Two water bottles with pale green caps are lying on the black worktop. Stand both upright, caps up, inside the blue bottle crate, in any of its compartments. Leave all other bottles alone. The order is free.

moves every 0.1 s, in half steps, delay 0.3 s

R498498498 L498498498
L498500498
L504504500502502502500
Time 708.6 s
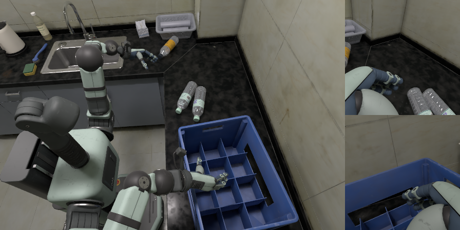C555 R523662307540557571582511444081t513490603i518589604m503590605r489590602e454627230 L462664444572555457461480410080t513510603i518411604m503411605r489410602e420609386

L512512503506502504500e506502502
R498500500 L520520505510504505500e506502502
L528526506514506507500e510502503
L536536507515508511500e516504505
L544544505519510515500e520504503
L550550504523512518500e522506504
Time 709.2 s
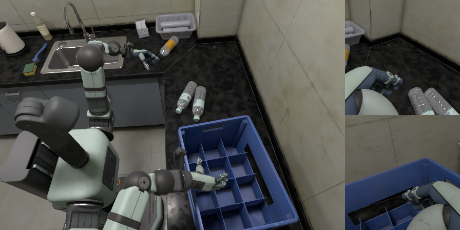C555 R523662307540557571582511444081t513490603i518589604m503590605r489590602e454627230 L465667445569559458460483410080t513510603i518411604m503411605r489410602e421609387

L554556500529516518500e524506504
L556562496533520520500e526508506
L559566492536522523500e526508504
L559568486538524525500e528510502
L558566478542528527500e530510500
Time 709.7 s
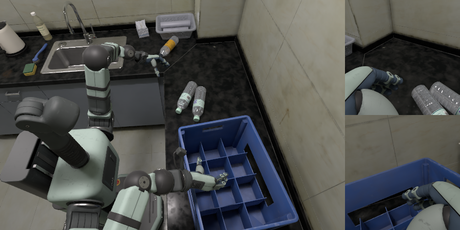C555 R523662307540557571582511444081t513490603i518589604m503590605r489590602e454627230 L477680447555575464452494412080t513510603i518411604m503411605r489410602e426610388

L558562472546532527500e530510500
L554556468548534526500e530510500
L551550464550536526500e528510500
L549542459550538526500e528512498
L547532455550540524500e526512498
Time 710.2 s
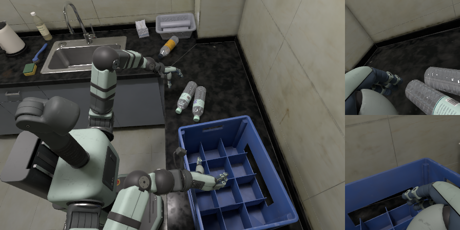C555 R523662308540557571582511444081t513490603i518589604m503590605r489590602e454627230 L493699444528595486431510428080t513510603i518411604m503411605r489410602e433613389

L544522451553540522500e526510498
L540512451551540518500e524510498
L538504451549538516500e522510498
L536496450547536513500e520510497
L532490452545534511500e518510497
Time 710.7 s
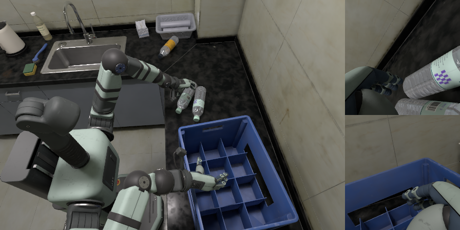C555 R523662307540557571582511444081t513490603i518589604m503590605r489590602e454627230 L507710434507596527408517464080t513510603i518411604m503411605r489410602e440616389

L527486456539530509500e516508497
L523482458535526509500e514508497
L519482463530522506500e512506497
L514484469526518504500e512506497
L510486477520514501500e510504499
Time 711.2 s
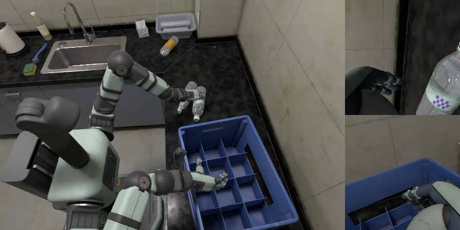C555 R523662307540557571582511444081t513490603i518589604m503590605r489590602e454627230 L517709423511578562401512502080t513510603i518411604m503411605r489410602e444618389

L505488484512508501500e506504498
L503492492506504500500e504504500
hold
hold
L498500498500500500500
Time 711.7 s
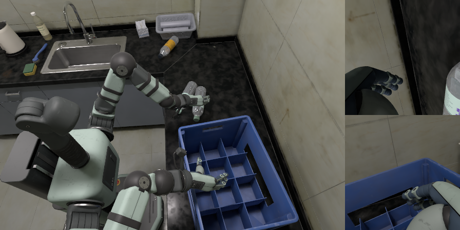C555 R523662307540557571582511444081t513490603i518589604m503590605r489590602e454627230 L521705416518564575402506519080t513510603i518411604m503411605r489410602e446619388

hold
L498506500
L498526500
L498546502
L500564504
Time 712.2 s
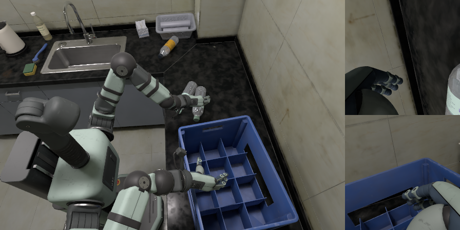C555 R523662307540557571582511444081t513490603i518589604m503590605r489590602e454627230 L521705415518563576402505519080t513510603i518411604m503411605r489410602e446619388

L501570508
L501570512
L501562514
L501552514
L499544512t500498501i500502501m500502500r500503500
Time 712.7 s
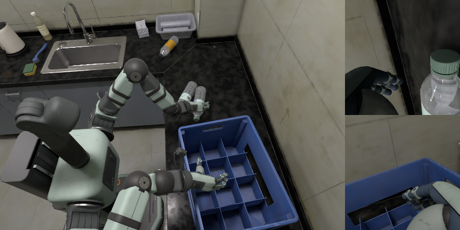C555 R523662307540557571582511444081t513490603i518589604m503590605r489590602e454627230 L522720417518563576402505519080t513510603i518411604m503411605r489410602e456626388

L499534510t500495501i500506501m500506500r500506500
L500524506t500491501i500509501m500509500r500509500
L500512504t500490500i500510500m500510500r500510500
L498502502500498500500t500489500i500509500m500511500r500510500
Lt500490500i500510500m500511500r500510500
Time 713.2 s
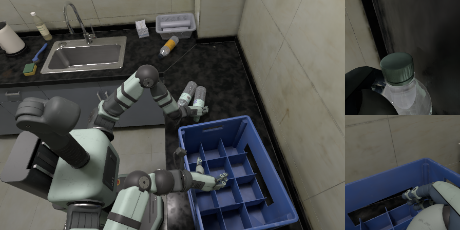C555 R523662307540557571582511444081t513490603i518589604m503590605r489590602e454627230 L523732420518563576402505519079t513507604i518416605m503415605r490415602e465636390

Lt500495500i500505500m500501500r500505500
Lt500499500i500504500m500498500r500499500
Lt500490500m500503500r500501500
Lt501478498i500510499m500507499r500503500
Lt502467494i499517498m500511499r500505500
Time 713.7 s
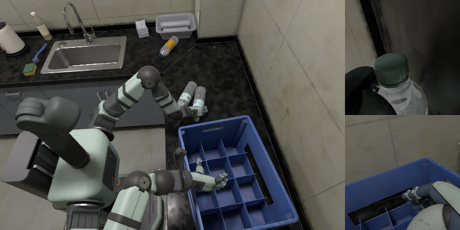C555 R523662307540557571582511444081t513490603i518589604m503590605r489590602e454627230 L523733420518563576402505519057t513496604i518428605m503424605r489426602e466637391

Li499517498r500506500
L498498498t502468493i499519498m500513499
Lm500512498r501506500
Lr501506500
hold
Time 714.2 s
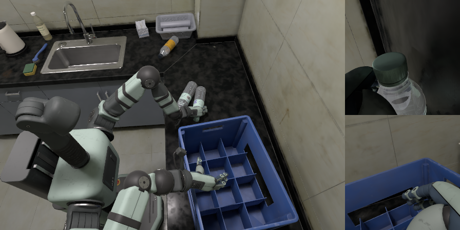C555 R523662307540557571582511444081t513490603i518589604m503590605r489590602e454627230 L522734420518563576402505519051t513491604i517429605m503426605r489426602e466637391

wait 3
R498494498 L498494498
R498482498e502486500 L498482498e500488504
R496468498e504470500 L498466500e502472504
R494456500e504458500 L498452500t499469492i500518497e502460502
R496448500e502456502 L496442498e496452498
R498446498e500456502 L498440498e494450498
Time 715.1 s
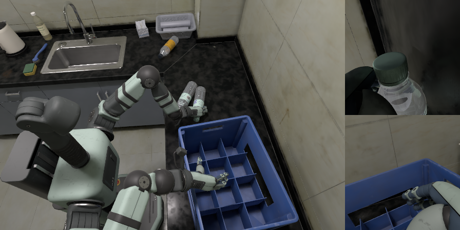C555 R523661307540558571582511444081t513490603i518589604m503590605r489590602e453626230 L523733420517563576402505519050t514491605i517430605m503427605r490427602e466636391

R496452498e500458502 L498446498t496469492r500505499e498456496
R496458498e502460500 L498454498e502460496
R498460498e504462500 L498456498e504462496
R498460498e504462500 L500454500504500498500e504462496
R496460498e504462500 L498456498e504462494
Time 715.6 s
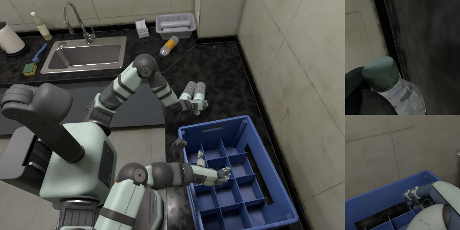C555 R523648307540557571582511444081t513490603i518589604m503590605r489590602e453614230 L522719420517564575402505518048t516490604i519432605m503427605r489428602e464623392

R494460498e504462500 L498454498t494469493m501511499r501506500e504462494
R496460498e504460500 L496456498e504462496
R496456498e504458502 L498454498e502458496
R496460500e504460502 L498456498e504462496
R496470500e506464500 L498464498e508468495
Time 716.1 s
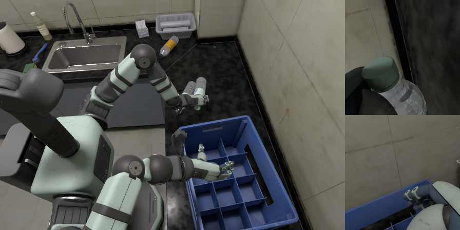C555 R523637307540558571582511444081t513490603i518589604m503590605r489590602e453603230 L523708420518563575402505518048t516491604i519432605m503427605r489429602e465613392

R498484498e508478501 L496480498e510482495
Le508498497
hold
hold
Lt495468492i498515498r501506500
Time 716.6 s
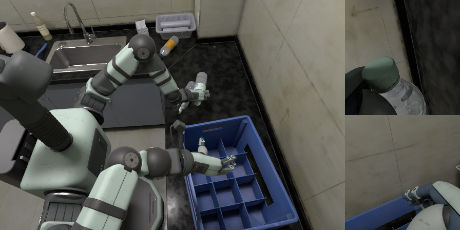C555 R523629308540557571582511444081t513490603i518589604m503590605r489590602e453593230 L522700420518563575402505519049t515491605i519432605m504427605r490428602e466604392

R494496498
R497502484500502500500 L498472500
R503510460500508500500 L498440498
R505518434500514500500 L498410494498500500500
R506522416500520498500 L497394490490500501500
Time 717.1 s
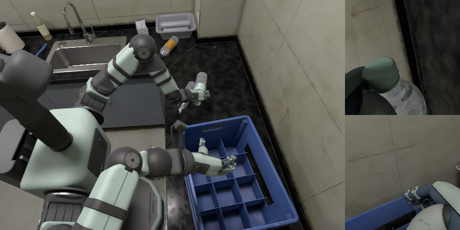C555 R523629307540557571582511444081t513490603i518589604m503590605r489590602e453593230 L522700420518563575402505518049t514491605i519432605m504427605r490428602e466604392

R509526406500524498500 L499384486482498503500
R509528404500526500500 L501384482478498502500
R511528407500526500500 L504386474476498502500
R513526411500526500500e496528470 L507390464474498504500
R510524419500524500500 L507394452474498504500
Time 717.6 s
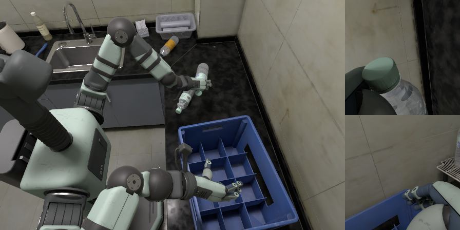C555 R526634290550557565574510433081t513490603i518589604m503590605r489590602e451597222 L523678419516570570402505517049t514491604i519432605m504427605r490428602e448588394

R509522428500520500500 L508400442474498504500
R506518440500516500500e487508485 L509406432476498502500
R504514448500512500500e485506487 L510412424476498502500
R500508466e491506489 L510422419476498502500
R499502486500502500500e500506494 L510432413476498504500
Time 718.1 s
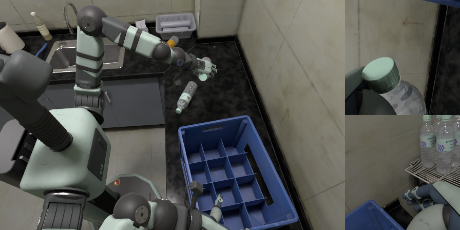C555 R530641267563557552557511419081t513490603i518589604m503590605r489590602e448604213 L525651408512586549401506515049t513491604i519432605m504427605r490428602e431580393

Re504500500 L513442409476498504500
L513450405476498502500
L513458403476498502500
L511466401478498502500
L512472397478498502500
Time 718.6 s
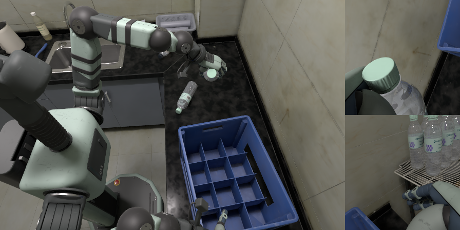C555 R531644260566557549553511416081t513490603i518589604m503590605r489590602e446605211 L528632384508596527401505512049t513491604i519432605m504427605r490428602e430577387

L512480397476498502500
L514488395476498502500
L514494397476500502500
L513502399476500502500t499469492i498516497m501511498r501506500
L511508399474498504500
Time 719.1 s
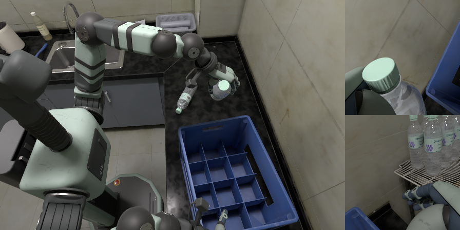C555 R531644260566558549553511416081t513490603i518589604m503590605r489590602e446605211 L533625356505600504400505509048t512491604i519432605m504427605r490427602e436578379

L511518401474498504500
R496498502 L511526401472498502500t501469492i498515497
L511538409472498502500
L510548415470498504500
L509560426468498504500
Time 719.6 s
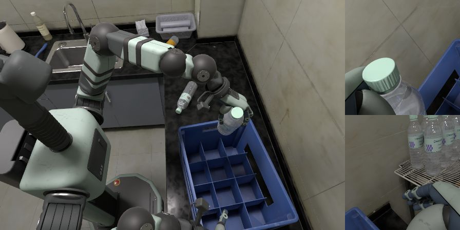C555 R531644259566558549553511416081t513490603i518589604m503590605r489590602e446605211 L537627327502598479400503506048t511491604i519432605m504427605r490427602e447583372

L506570440470498504500t502469493
L503572460478498502500
L500570476488498501500e540542507
L497558486494500500500e532536504
L496546496t503469493e522524500
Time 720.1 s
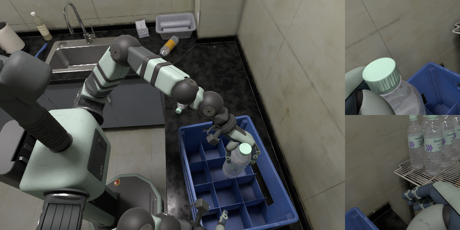C555 R531644259566558549553511416081t513490603i518589604m503590605r489590602e446605211 L541642303499588453400501504048t511491604i518432605m504427605r490427602e459592371

L496528500e512514497
L496510502e506508496
Le502504496
L496494504
L496494504500500500500
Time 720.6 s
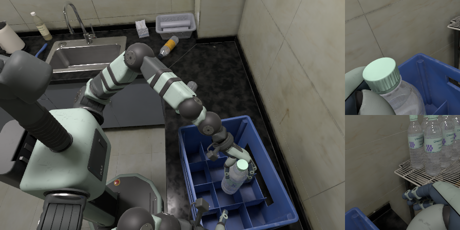C555 R531644259566557549553511416081t513490603i518589604m503590605r489590602e446605211 L542658299499585447400500503048t512491604i518432605m504427605r490427602e466599373

Lt503468493
L496494504
R494496506 L494492506
hold
hold
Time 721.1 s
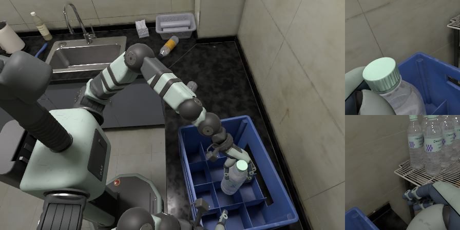C555 R531644259566557549553511416081t513490603i518589604m503590605r489590602e446605211 L542658299498585447400500504048t512491604i518432605m504427605r490427602e466599373

hold
hold
L500512496
L503532490498502500500
L503556492
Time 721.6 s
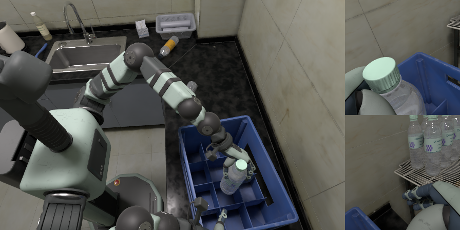C555 R531643260566558549553511416081t513490603i518589604m503590605r489590602e446605211 L541658299498585447400500504048t513491604i518432605m504427605r490427602e466599373

L500572498
L496582504
L494580504500500498500
L496576504
L496566502
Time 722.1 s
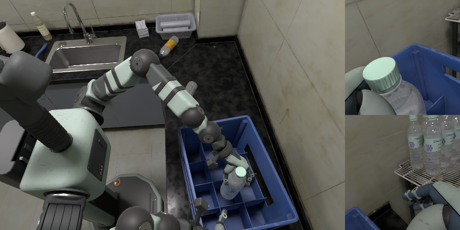C555 R531644260566558549553511416081t513490603i518589604m503590605r489590602e446605211 L543670297498584446400500504048t513491604i518432605m504427605r490427602e470605371

L496554502
L496542502
L498530504t503469493r501506499
L498520504
L496508504
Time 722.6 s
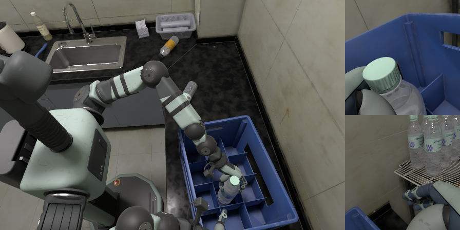C555 R531643260566558549553511416081t513490603i518589604m503590605r489590602e446605211 L542690297498584446400501504048t513491604i518432605m504427605r490427602e476615370

hold
hold
hold
hold
hold
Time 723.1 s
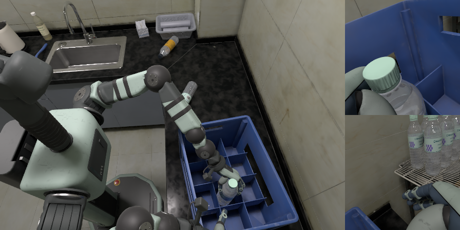C555 R531643260566558549553511416081t513490603i518589604m503590605r489590602e446605211 L542696297498584446400501504048t514491604i518432605m504427605r490428602e478618369

L500492502
hold
hold
hold
L496498502t500484498i499508499m500505499r501503500
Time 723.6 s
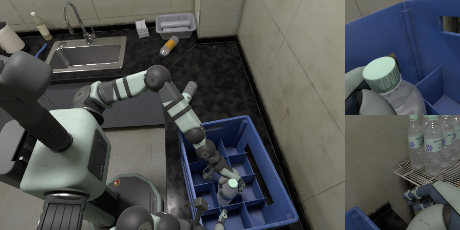C555 R531643260566558549553511416081t513490603i518589604m503590605r489590602e446605211 L542696297498584446400501504048t514491604i518432605m504427605r490428602e478618369

Lt501500500i500501500m500501500r500501500
Lt500501500i500499500m500499500r500499500
hold
Lt500499500i500499500m500499500r500499500
Lt500499500i500499500m500499500r500499500
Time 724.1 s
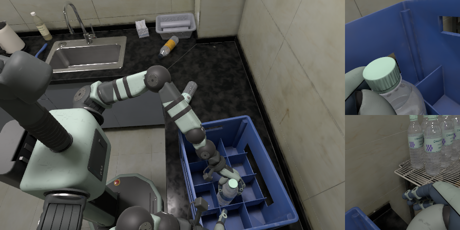C555 R531643260566558549553511416081t513490603i518589604m503590605r489590602e446605211 L542696297498584446400501504051t514493604i518432605m503427605r490427602e478618369

L498498504t500503500i500495500m500495500r500495500
Lt500507500i499491500m500492500r500492500
Lt499510500i499490500m500490500r500490500
Li500492500m500492500r500492500
Lt499503500m500496500r500496500
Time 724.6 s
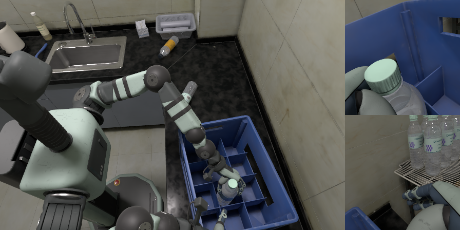C555 R531643260566557549553511416081t513490603i518589604m503590605r489590602e446605211 L542696297498584446400501504057t514496604i518428605m503424605r489425602e478618369

Lm500499500r501500500
Lm500502500r500502500
Lm500503500
hold
hold
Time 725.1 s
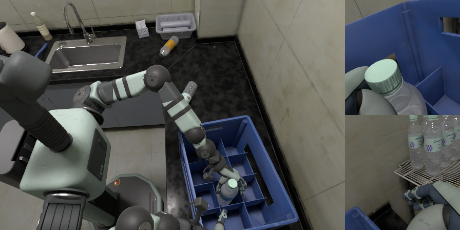C555 R531643260566557549553511416081t513490603i518589604m503590605r489590602e446605211 L542696297498584446400501504077t513505604i518417605m503414605r489414602e478618369

L500478506
L503456510
L503432514
L497418518
L490408527
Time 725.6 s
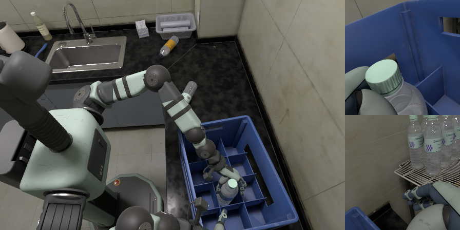C555 R531643260566558549553511416081t513490603i518589604m503590605r489590602e446605211 L542695297498584446400501504075t513505604i518417605m503416605r489416602e477617370

L483404539
L476412554506502498500
L471424568516504497500t500502500i500498500m500498500r500498500
L468440580527506494500t500505499i500495499m500495500r500495500
L466454586533508492500t500505499i500495499m500494500r500494500
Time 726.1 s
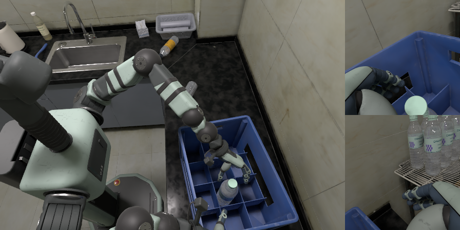C555 R531643260566557549553511416081t513490603i518589604m503590605r489590602e446605211 L542673303499584446400501504075t513505604i518417605m503416605r489416602e470604376

L461466589533508492500
L459474593533508492500
L459484597531508492500
L459490597529506494500e451480539
L459498597529506494500
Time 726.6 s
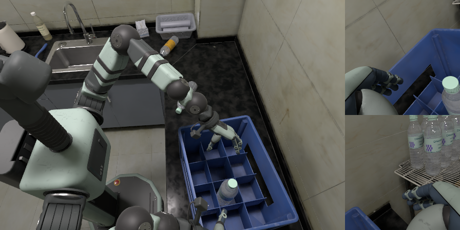C555 R531643260566557549553511416081t513490603i518589604m503590605r489590602e446605211 L533658325501595467401505510080t513510603i518411604m503411606r489410602e454590385

R498498502 L461504597529506494500
L463510598527506494500
L465514598525506494500
L467520598525506494500
L467524598525506494500
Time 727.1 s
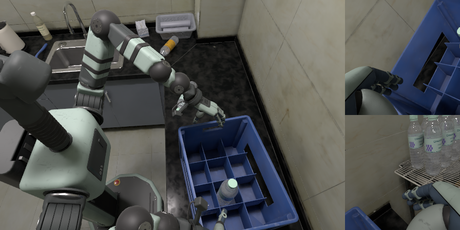C555 R531643260566558549553511416081t513490603i518589604m503590605r489590602e446605211 L522657351507600494402508518080t513510603i518411604m503410606r489410602e439584395

L469530596525506494500
L469534594524504496500
L469538592524504496500e478524549
L469542590527506494500e483548573
L472548586527506494500e488570587
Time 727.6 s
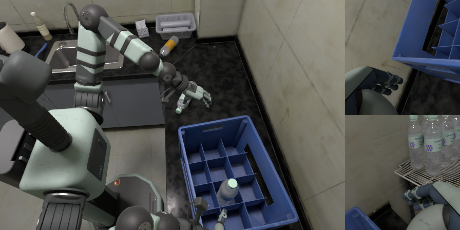C555 R531643260566557549553511416081t513490603i518589604m503590605r489590602e446605211 L514663378513598516404508525080t513510603i518411604m503410606r489410602e428584406

L472554586527506494500e483588593
L474560582527506492500e479604591
L476562574527506492500e475630588
L480556559523506494500e475636572
L485550545520504495500e476638552
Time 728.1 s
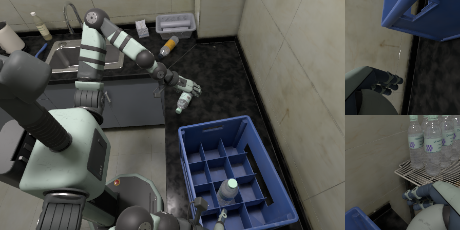C555 R531643260566558549553511416081t513490603i518589604m503590605r489590602e446605211 L506675403519591538405507531080t513510603i518411604m503410606r489410602e422599426

L487546539520504495500e473658536
L489554535520506495500e464686521
L490562533523506494500e450682496
L488570531523506492500e432650473
L486574527525504494500e422606468
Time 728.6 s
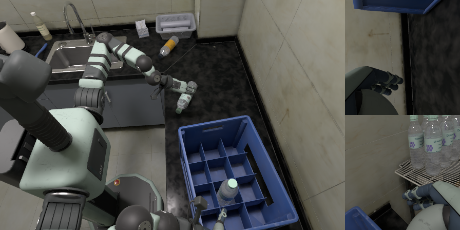C555 R531643260566558549553511416081t513490603i518589604m503590605r489590602e446605211 L502690420526580555407504537080t513510603i518411604m503410606r489410602e414638444

L488570521523504494500e432572465
L493560512516504495500e458540477
L498548506510502497500e483514491
L500526500e498500498
hold
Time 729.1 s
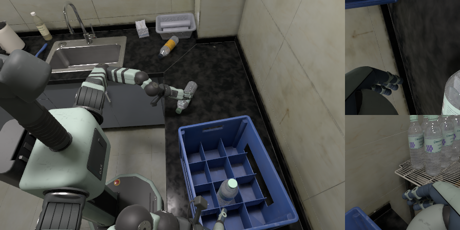C555 R531643260566557549553511416081t513490603i518589604m503590605r489590602e446605211 L499709428532566568409501541080t513510603i518411604m503410606r489410602e397674438

L498498498
hold
L498502500
L500520506e508490507
L503538514e515482511
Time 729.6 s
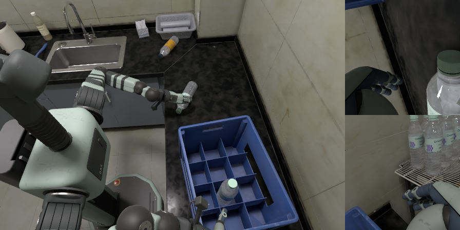C555 R531643260566558549553511416081t513490603i518589604m503590605r489590602e446604211 L499715429533562571409500542080t513510603i518411604m503410606r489410602e395676437

L505548516e523480512
L505550514e525486510
L503546512e522500504
L501540510t500499501i500502501m500502500r500503500e510516495
L501532508t500495501i500505501m500506500r500506500e506516494
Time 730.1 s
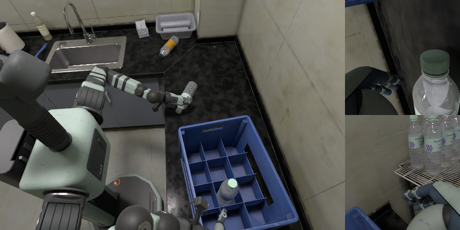C555 R531643260566558549553511416081t513490603i518589604m503590605r489590602e446605211 L500723432533562571409500542080t513510603i518411604m503410606r489410602e397673438

L500522504t500492501i500508501m500509500r500509500e508510497
L500512502t500489501i500510500m500510500r500510500e506504498
Lt500491501i500510500m500510500r500510500
Lt501504500i500506500m500511500r500511500
Lt500500501i500502501m500501500r500504500
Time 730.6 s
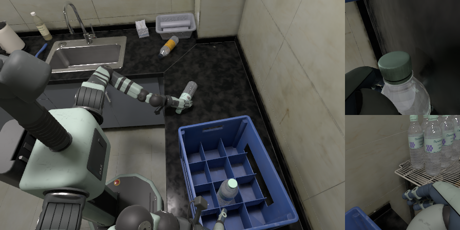C555 R531643260566558549553511416081t513490603i518589604m503590605r489590602e446605211 L501733435533562571409500542077t512506604i518417606m503416605r489416602e401675438

Lt500487502i499507501m500502500r500503500
Lt501472501i499514499m500505499
L496498500t501472500i499515499m500507499r500504500
Lt501474499i500517498m500510499r501507500
Lt500478498i500518498m500512499r501508500
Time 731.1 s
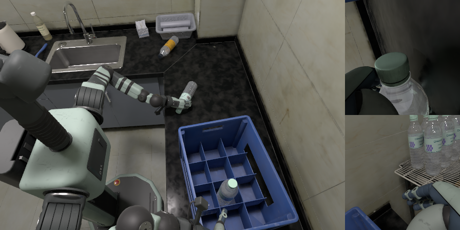C555 R531643260566558549553511416081t513490603i518589604m503590605r489590602e446605211 L501733435533562571409500542063t513501606i518426606m503424606r489426602e401675438

L498498498500498500500
Lr500508500
hold
L496494500
L496476500
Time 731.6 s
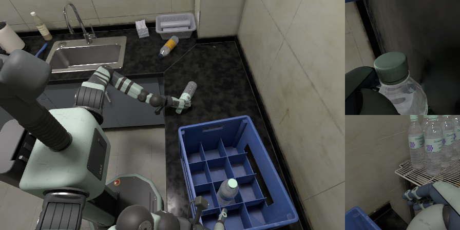C555 R531643260566558549553511416081t513490603i518589604m503590605r489590602e446605211 L501733435533562571409500542052t513493606i518429606m503426605r490427602e401675438

L498454500
L498438500e516430523
L498432498498498500500t497477497r501506499e509434519
L501424492496498500500e489466507
L500412494496498500500t493477497m500508498r501502500e472500498
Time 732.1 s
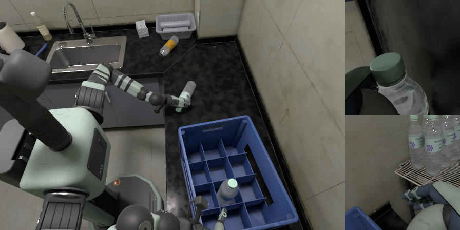C555 R531643260566558549553511416081t513490603i518589604m503590605r489590602e446605211 L501729435533562571409500542052t515493606i518430606m503427606r489429602e402669440

L498404496494496500500e484504497
L500408496492496501500t492477497e506492504
L500424496492496501500t492477498r500504499e520480505
L500454498
hold
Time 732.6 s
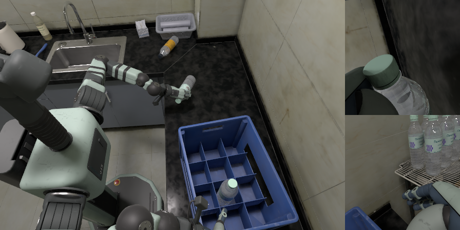C555 R531643260566558549553511416081t513490603i518589604m503590605r489590602e446605211 L501710434531567568409502541052t516493606i519430606m504428605r490431602e399662442

hold
hold
L498494498
hold
L498494494
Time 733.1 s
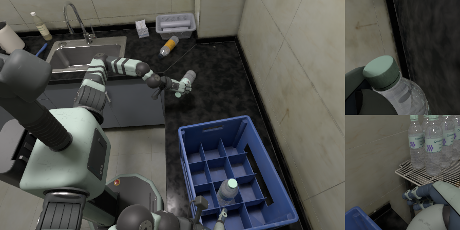C555 R531643260566558549553511416081t513490603i518589604m503590605r489590602e446604211 L501701434529570565408503539052t514494606i519431606m504428605r489430602e401660442

hold
L498494494504500498500
hold
hold
L498460498
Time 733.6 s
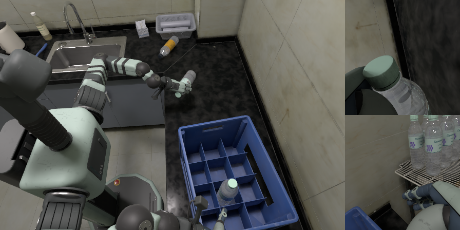C555 R531643260566558549553511416081t513490603i518589604m503590605r489590602e446604211 L501701433529570565408503539052t514494606i519431606m504428605r489430602e401660442

L498424498500498498500
L500398496496496500500
L499392492490494503500
L501384486484492503500
L503384480478490502500
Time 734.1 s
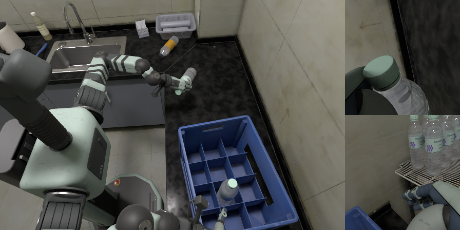C555 R531643261566558549553511416081t513490603i518589604m503590605r489590602e446604211 L502693433530570565408503539052t513494606i519431606m504428605r489430602e403657443

L506386474476490504500
L509388465478490504500
L513392453478492502500
L516400445478492502500
L519406435476492504500
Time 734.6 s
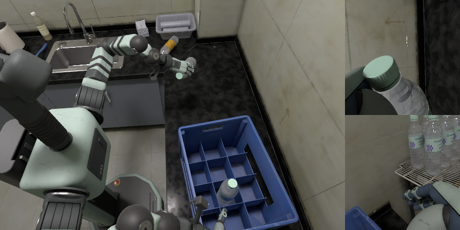C555 R531643260566558549553511416081t513490603i518589604m503590605r489590602e446605211 L503665429524582552405507532052t513494606i519431606m504428605r489430602e414638443

L519414427476490504500e531410454
L522424421478490502500e528416448
L524430416478492502500e524420442
L527438412478492502500e528430440
L527444408478492502500t495476498i498514499m501507499r501505500
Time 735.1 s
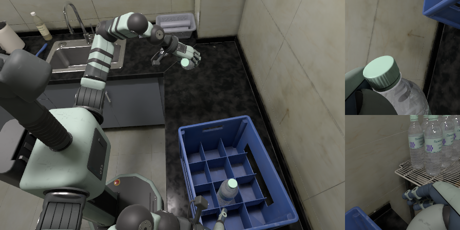C555 R531643260566558549553511416081t513490603i518589604m503590605r489590602e446605211 L508641413517593533403510522052t513494606i519431606m504428605r489430602e424613435

L527454406478492502500
L527460404478492502500
L529468402478492502500e535464438
L529474400478492502500t499476498r501506499e535468436
L527480400478492502500e538478441
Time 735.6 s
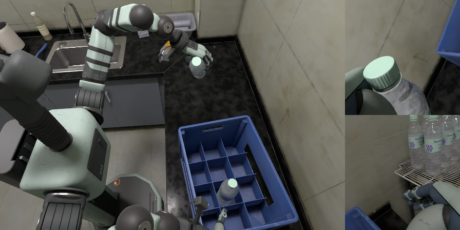C555 R531643260566558549553511416081t513490603i518589604m503590605r489590602e446605211 L516626389512599512401511512052t511494606i518431606m504428605r489430602e432596419

L528486398478492502500e542488441
L529494400476492502500e544496443
L529498400474492502500
L529506402474490504500t500476498
L527512406472490504500
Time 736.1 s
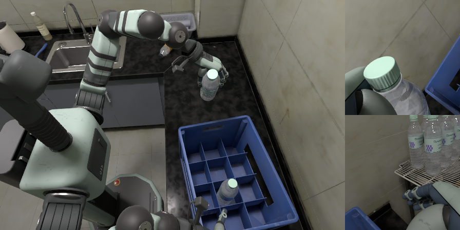C555 R531643260566558549553511416081t513490603i518589604m503590605r489590602e446604211 L525621361509599491400509503052t511494606i518431606m504428605r489430602e443589403

L524520416470490504500
L521526427470490504500
L516528447474490502500t501476498m500507499
L509530461478492502500
L504534474486496501500
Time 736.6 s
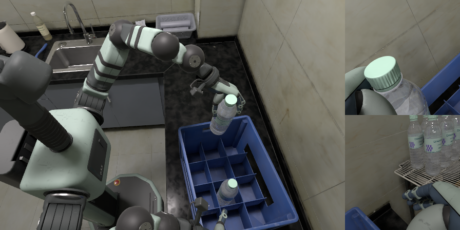C555 R531643260566558549553511416081t513490603i518589604m503590605r489590602e446605211 L534624334507594465400504492052t511494606i518431606m504428605r489430602e454592392

L501534486
L498518496
L496502500500500500500t502476498i499514498
hold
hold
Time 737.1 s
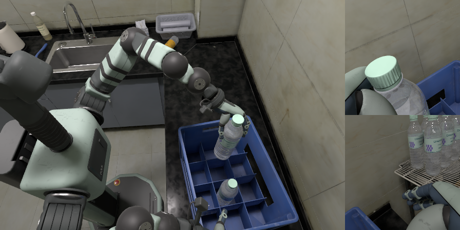C555 R531643260566558549553511416081t513490603i518589604m503590605r489590602e446605211 L538634322507587451401501486052t511494606i518431606m504428605r489430602e461598391

L496496504500500500500
hold
L498502502498504498500
L500512500498512494500
L502536500499514492500
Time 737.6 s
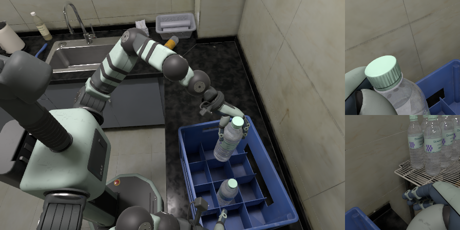C555 R531643260566557549553511416081t513490603i518589604m503590605r489590602e446605211 L537635322507587450401501486052t512494606i518431606m504428605r489430602e461598391

L500564502498508494500
L498584502498504496500e526548524
L496590502
L496592502
L496590502
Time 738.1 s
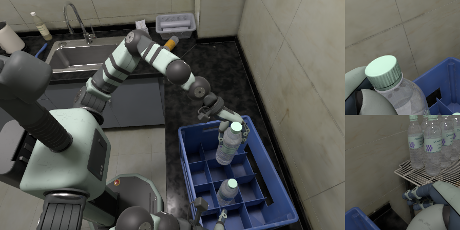C555 R531643260566558549553511416081t513490603i518589604m503590605r489590602e446605211 L538643322507586449400505494052t513494606i518431606m504428605r489430602e463603396

L496588502
L496590502
L496588502
L496580502e520552503
L496570502
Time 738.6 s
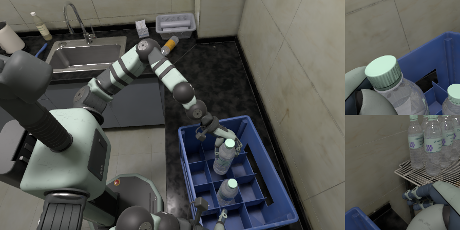C555 R531643260566558549553511416081t513490603i518589604m503590605r489590602e446605211 L538669322508585448400506494052t513494606i518431606m504428605r489430602e469615400

L496556502
L496542502
L496532502
L496518502
hold
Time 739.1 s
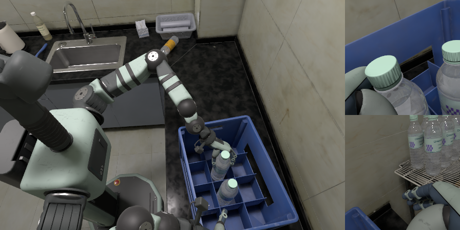C555 R531643260566558549553511416081t513490603i518589604m503590605r489590602e446605211 L538691322508585448400506494052t513494606i518431606m504428605r489430602e474627401

hold
hold
hold
hold
L498496504
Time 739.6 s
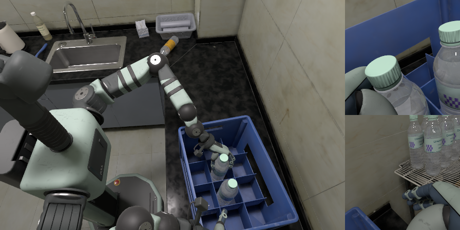C555 R531643260566558549553511416081t513490603i518589604m503590605r489590602e446605211 L538696322508585448400506494052t513494606i518431606m504428605r489430602e475630400

hold
L496496504
hold
hold
L498498502t501482499i500510499m500506499r500504500
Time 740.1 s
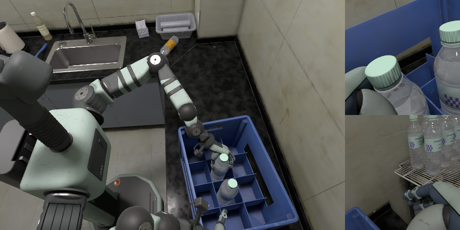C555 R531643260566558549553511416081t513490603i518589604m503590605r489590602e446605211 L538696322508585449400506494052t513494606i518431606m504428605r489430602e475630401

Lt500494500i500503500m500502500r500501500
Lt500501500i500499500m500499500r500499500
hold
Lm500499500r501499500
L496496502t500499501i500499500m500499500
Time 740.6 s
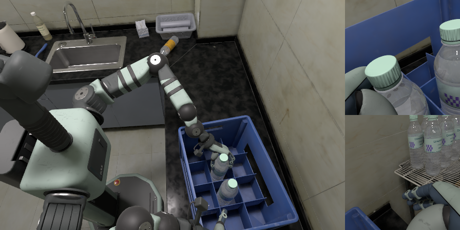C555 R531643260566558549553511416081t513490603i518589604m503590605r489590602e446605211 L538697322508585448400506494053t513495606i518431606m503428606r489430602e475630401

Lt500501501i500498500m500497500r500497500
Lt501506500i499492500m500492500r500492500
Lt501508498i499488499m500491499r500490499
Lt501509497m500494499r500491500
L498496502t500506498i500496499r500495500
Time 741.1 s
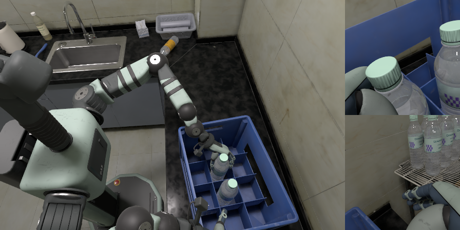C555 R531643260566558549553511416081t513490603i518589604m503590605r489590602e446605211 L538696322508585448400506494061t512499606i518427606m503424606r489427602e475630401

L500482500t500502499m500501500r500499501
L504462500t500499500m500501500
L504436500t500498501
L502418502t500497501
L498402504
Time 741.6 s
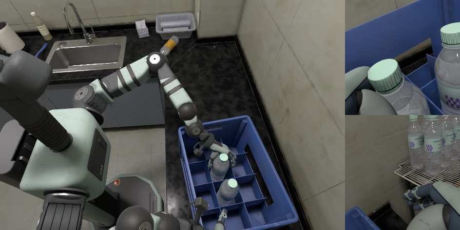C555 R531643260566558549553511416081t513490603i518589604m503590605r489590602e446605211 L538695322508585448400506494080t513509603i517416605m503416605r489416602e474629401

L491394507t500499500i500499500m500498500r500498500e478452502
L481392509t500504499i500495499m500494500r500494500
L473398512m500494500r500494500
L463410515t500504499
L457428517i500498500m500498500
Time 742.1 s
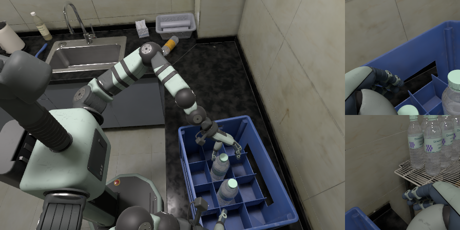C555 R531643260566557549553511416081t513490603i518589604m503590605r489590602e446605211 L539672322508585448400506494076t513506604i517416605m503417605r489416603e470617401

L453448519
L455466519
L471484512
L488494505
hold
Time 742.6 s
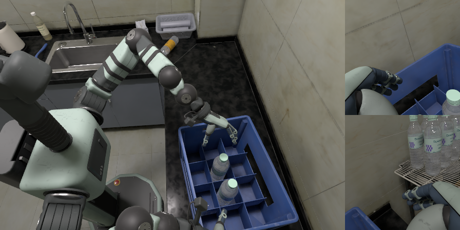C555 R531643260566557549553511416081t513490603i518589604m503590605r489590602e446605211 L529651326508585448400506494080t513511603i517410604m503410605r489410603e460606405

hold
L498500500
hold
hold
L498500500
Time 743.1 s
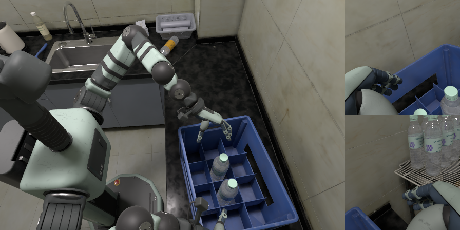C555 R531643260566558549553511416081t513490603i518589604m503590605r489590602e446605211 L525649327508585448400505494080t513511603i517410604m503410605r489410603e458605407

hold
hold
hold
hold
hold
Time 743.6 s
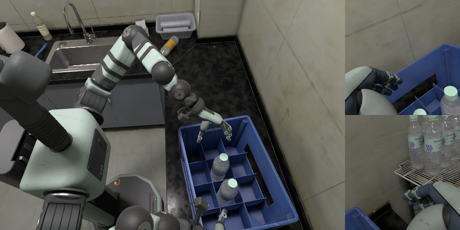C555 R531643260566558549553511416081t513490603i518589604m503590605r489590602e446605211 L525649327508585448400505494080t513511603i517410604m503410605r489410603e458605407

hold
hold
hold
hold
hold
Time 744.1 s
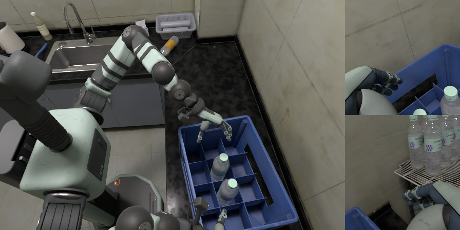C555 R531643260566558549553511416081t513490603i518589604m503590605r489590602e446605211 L525649327508585448400505494080t513511603i517410604m503410605r489410603e458605407

done
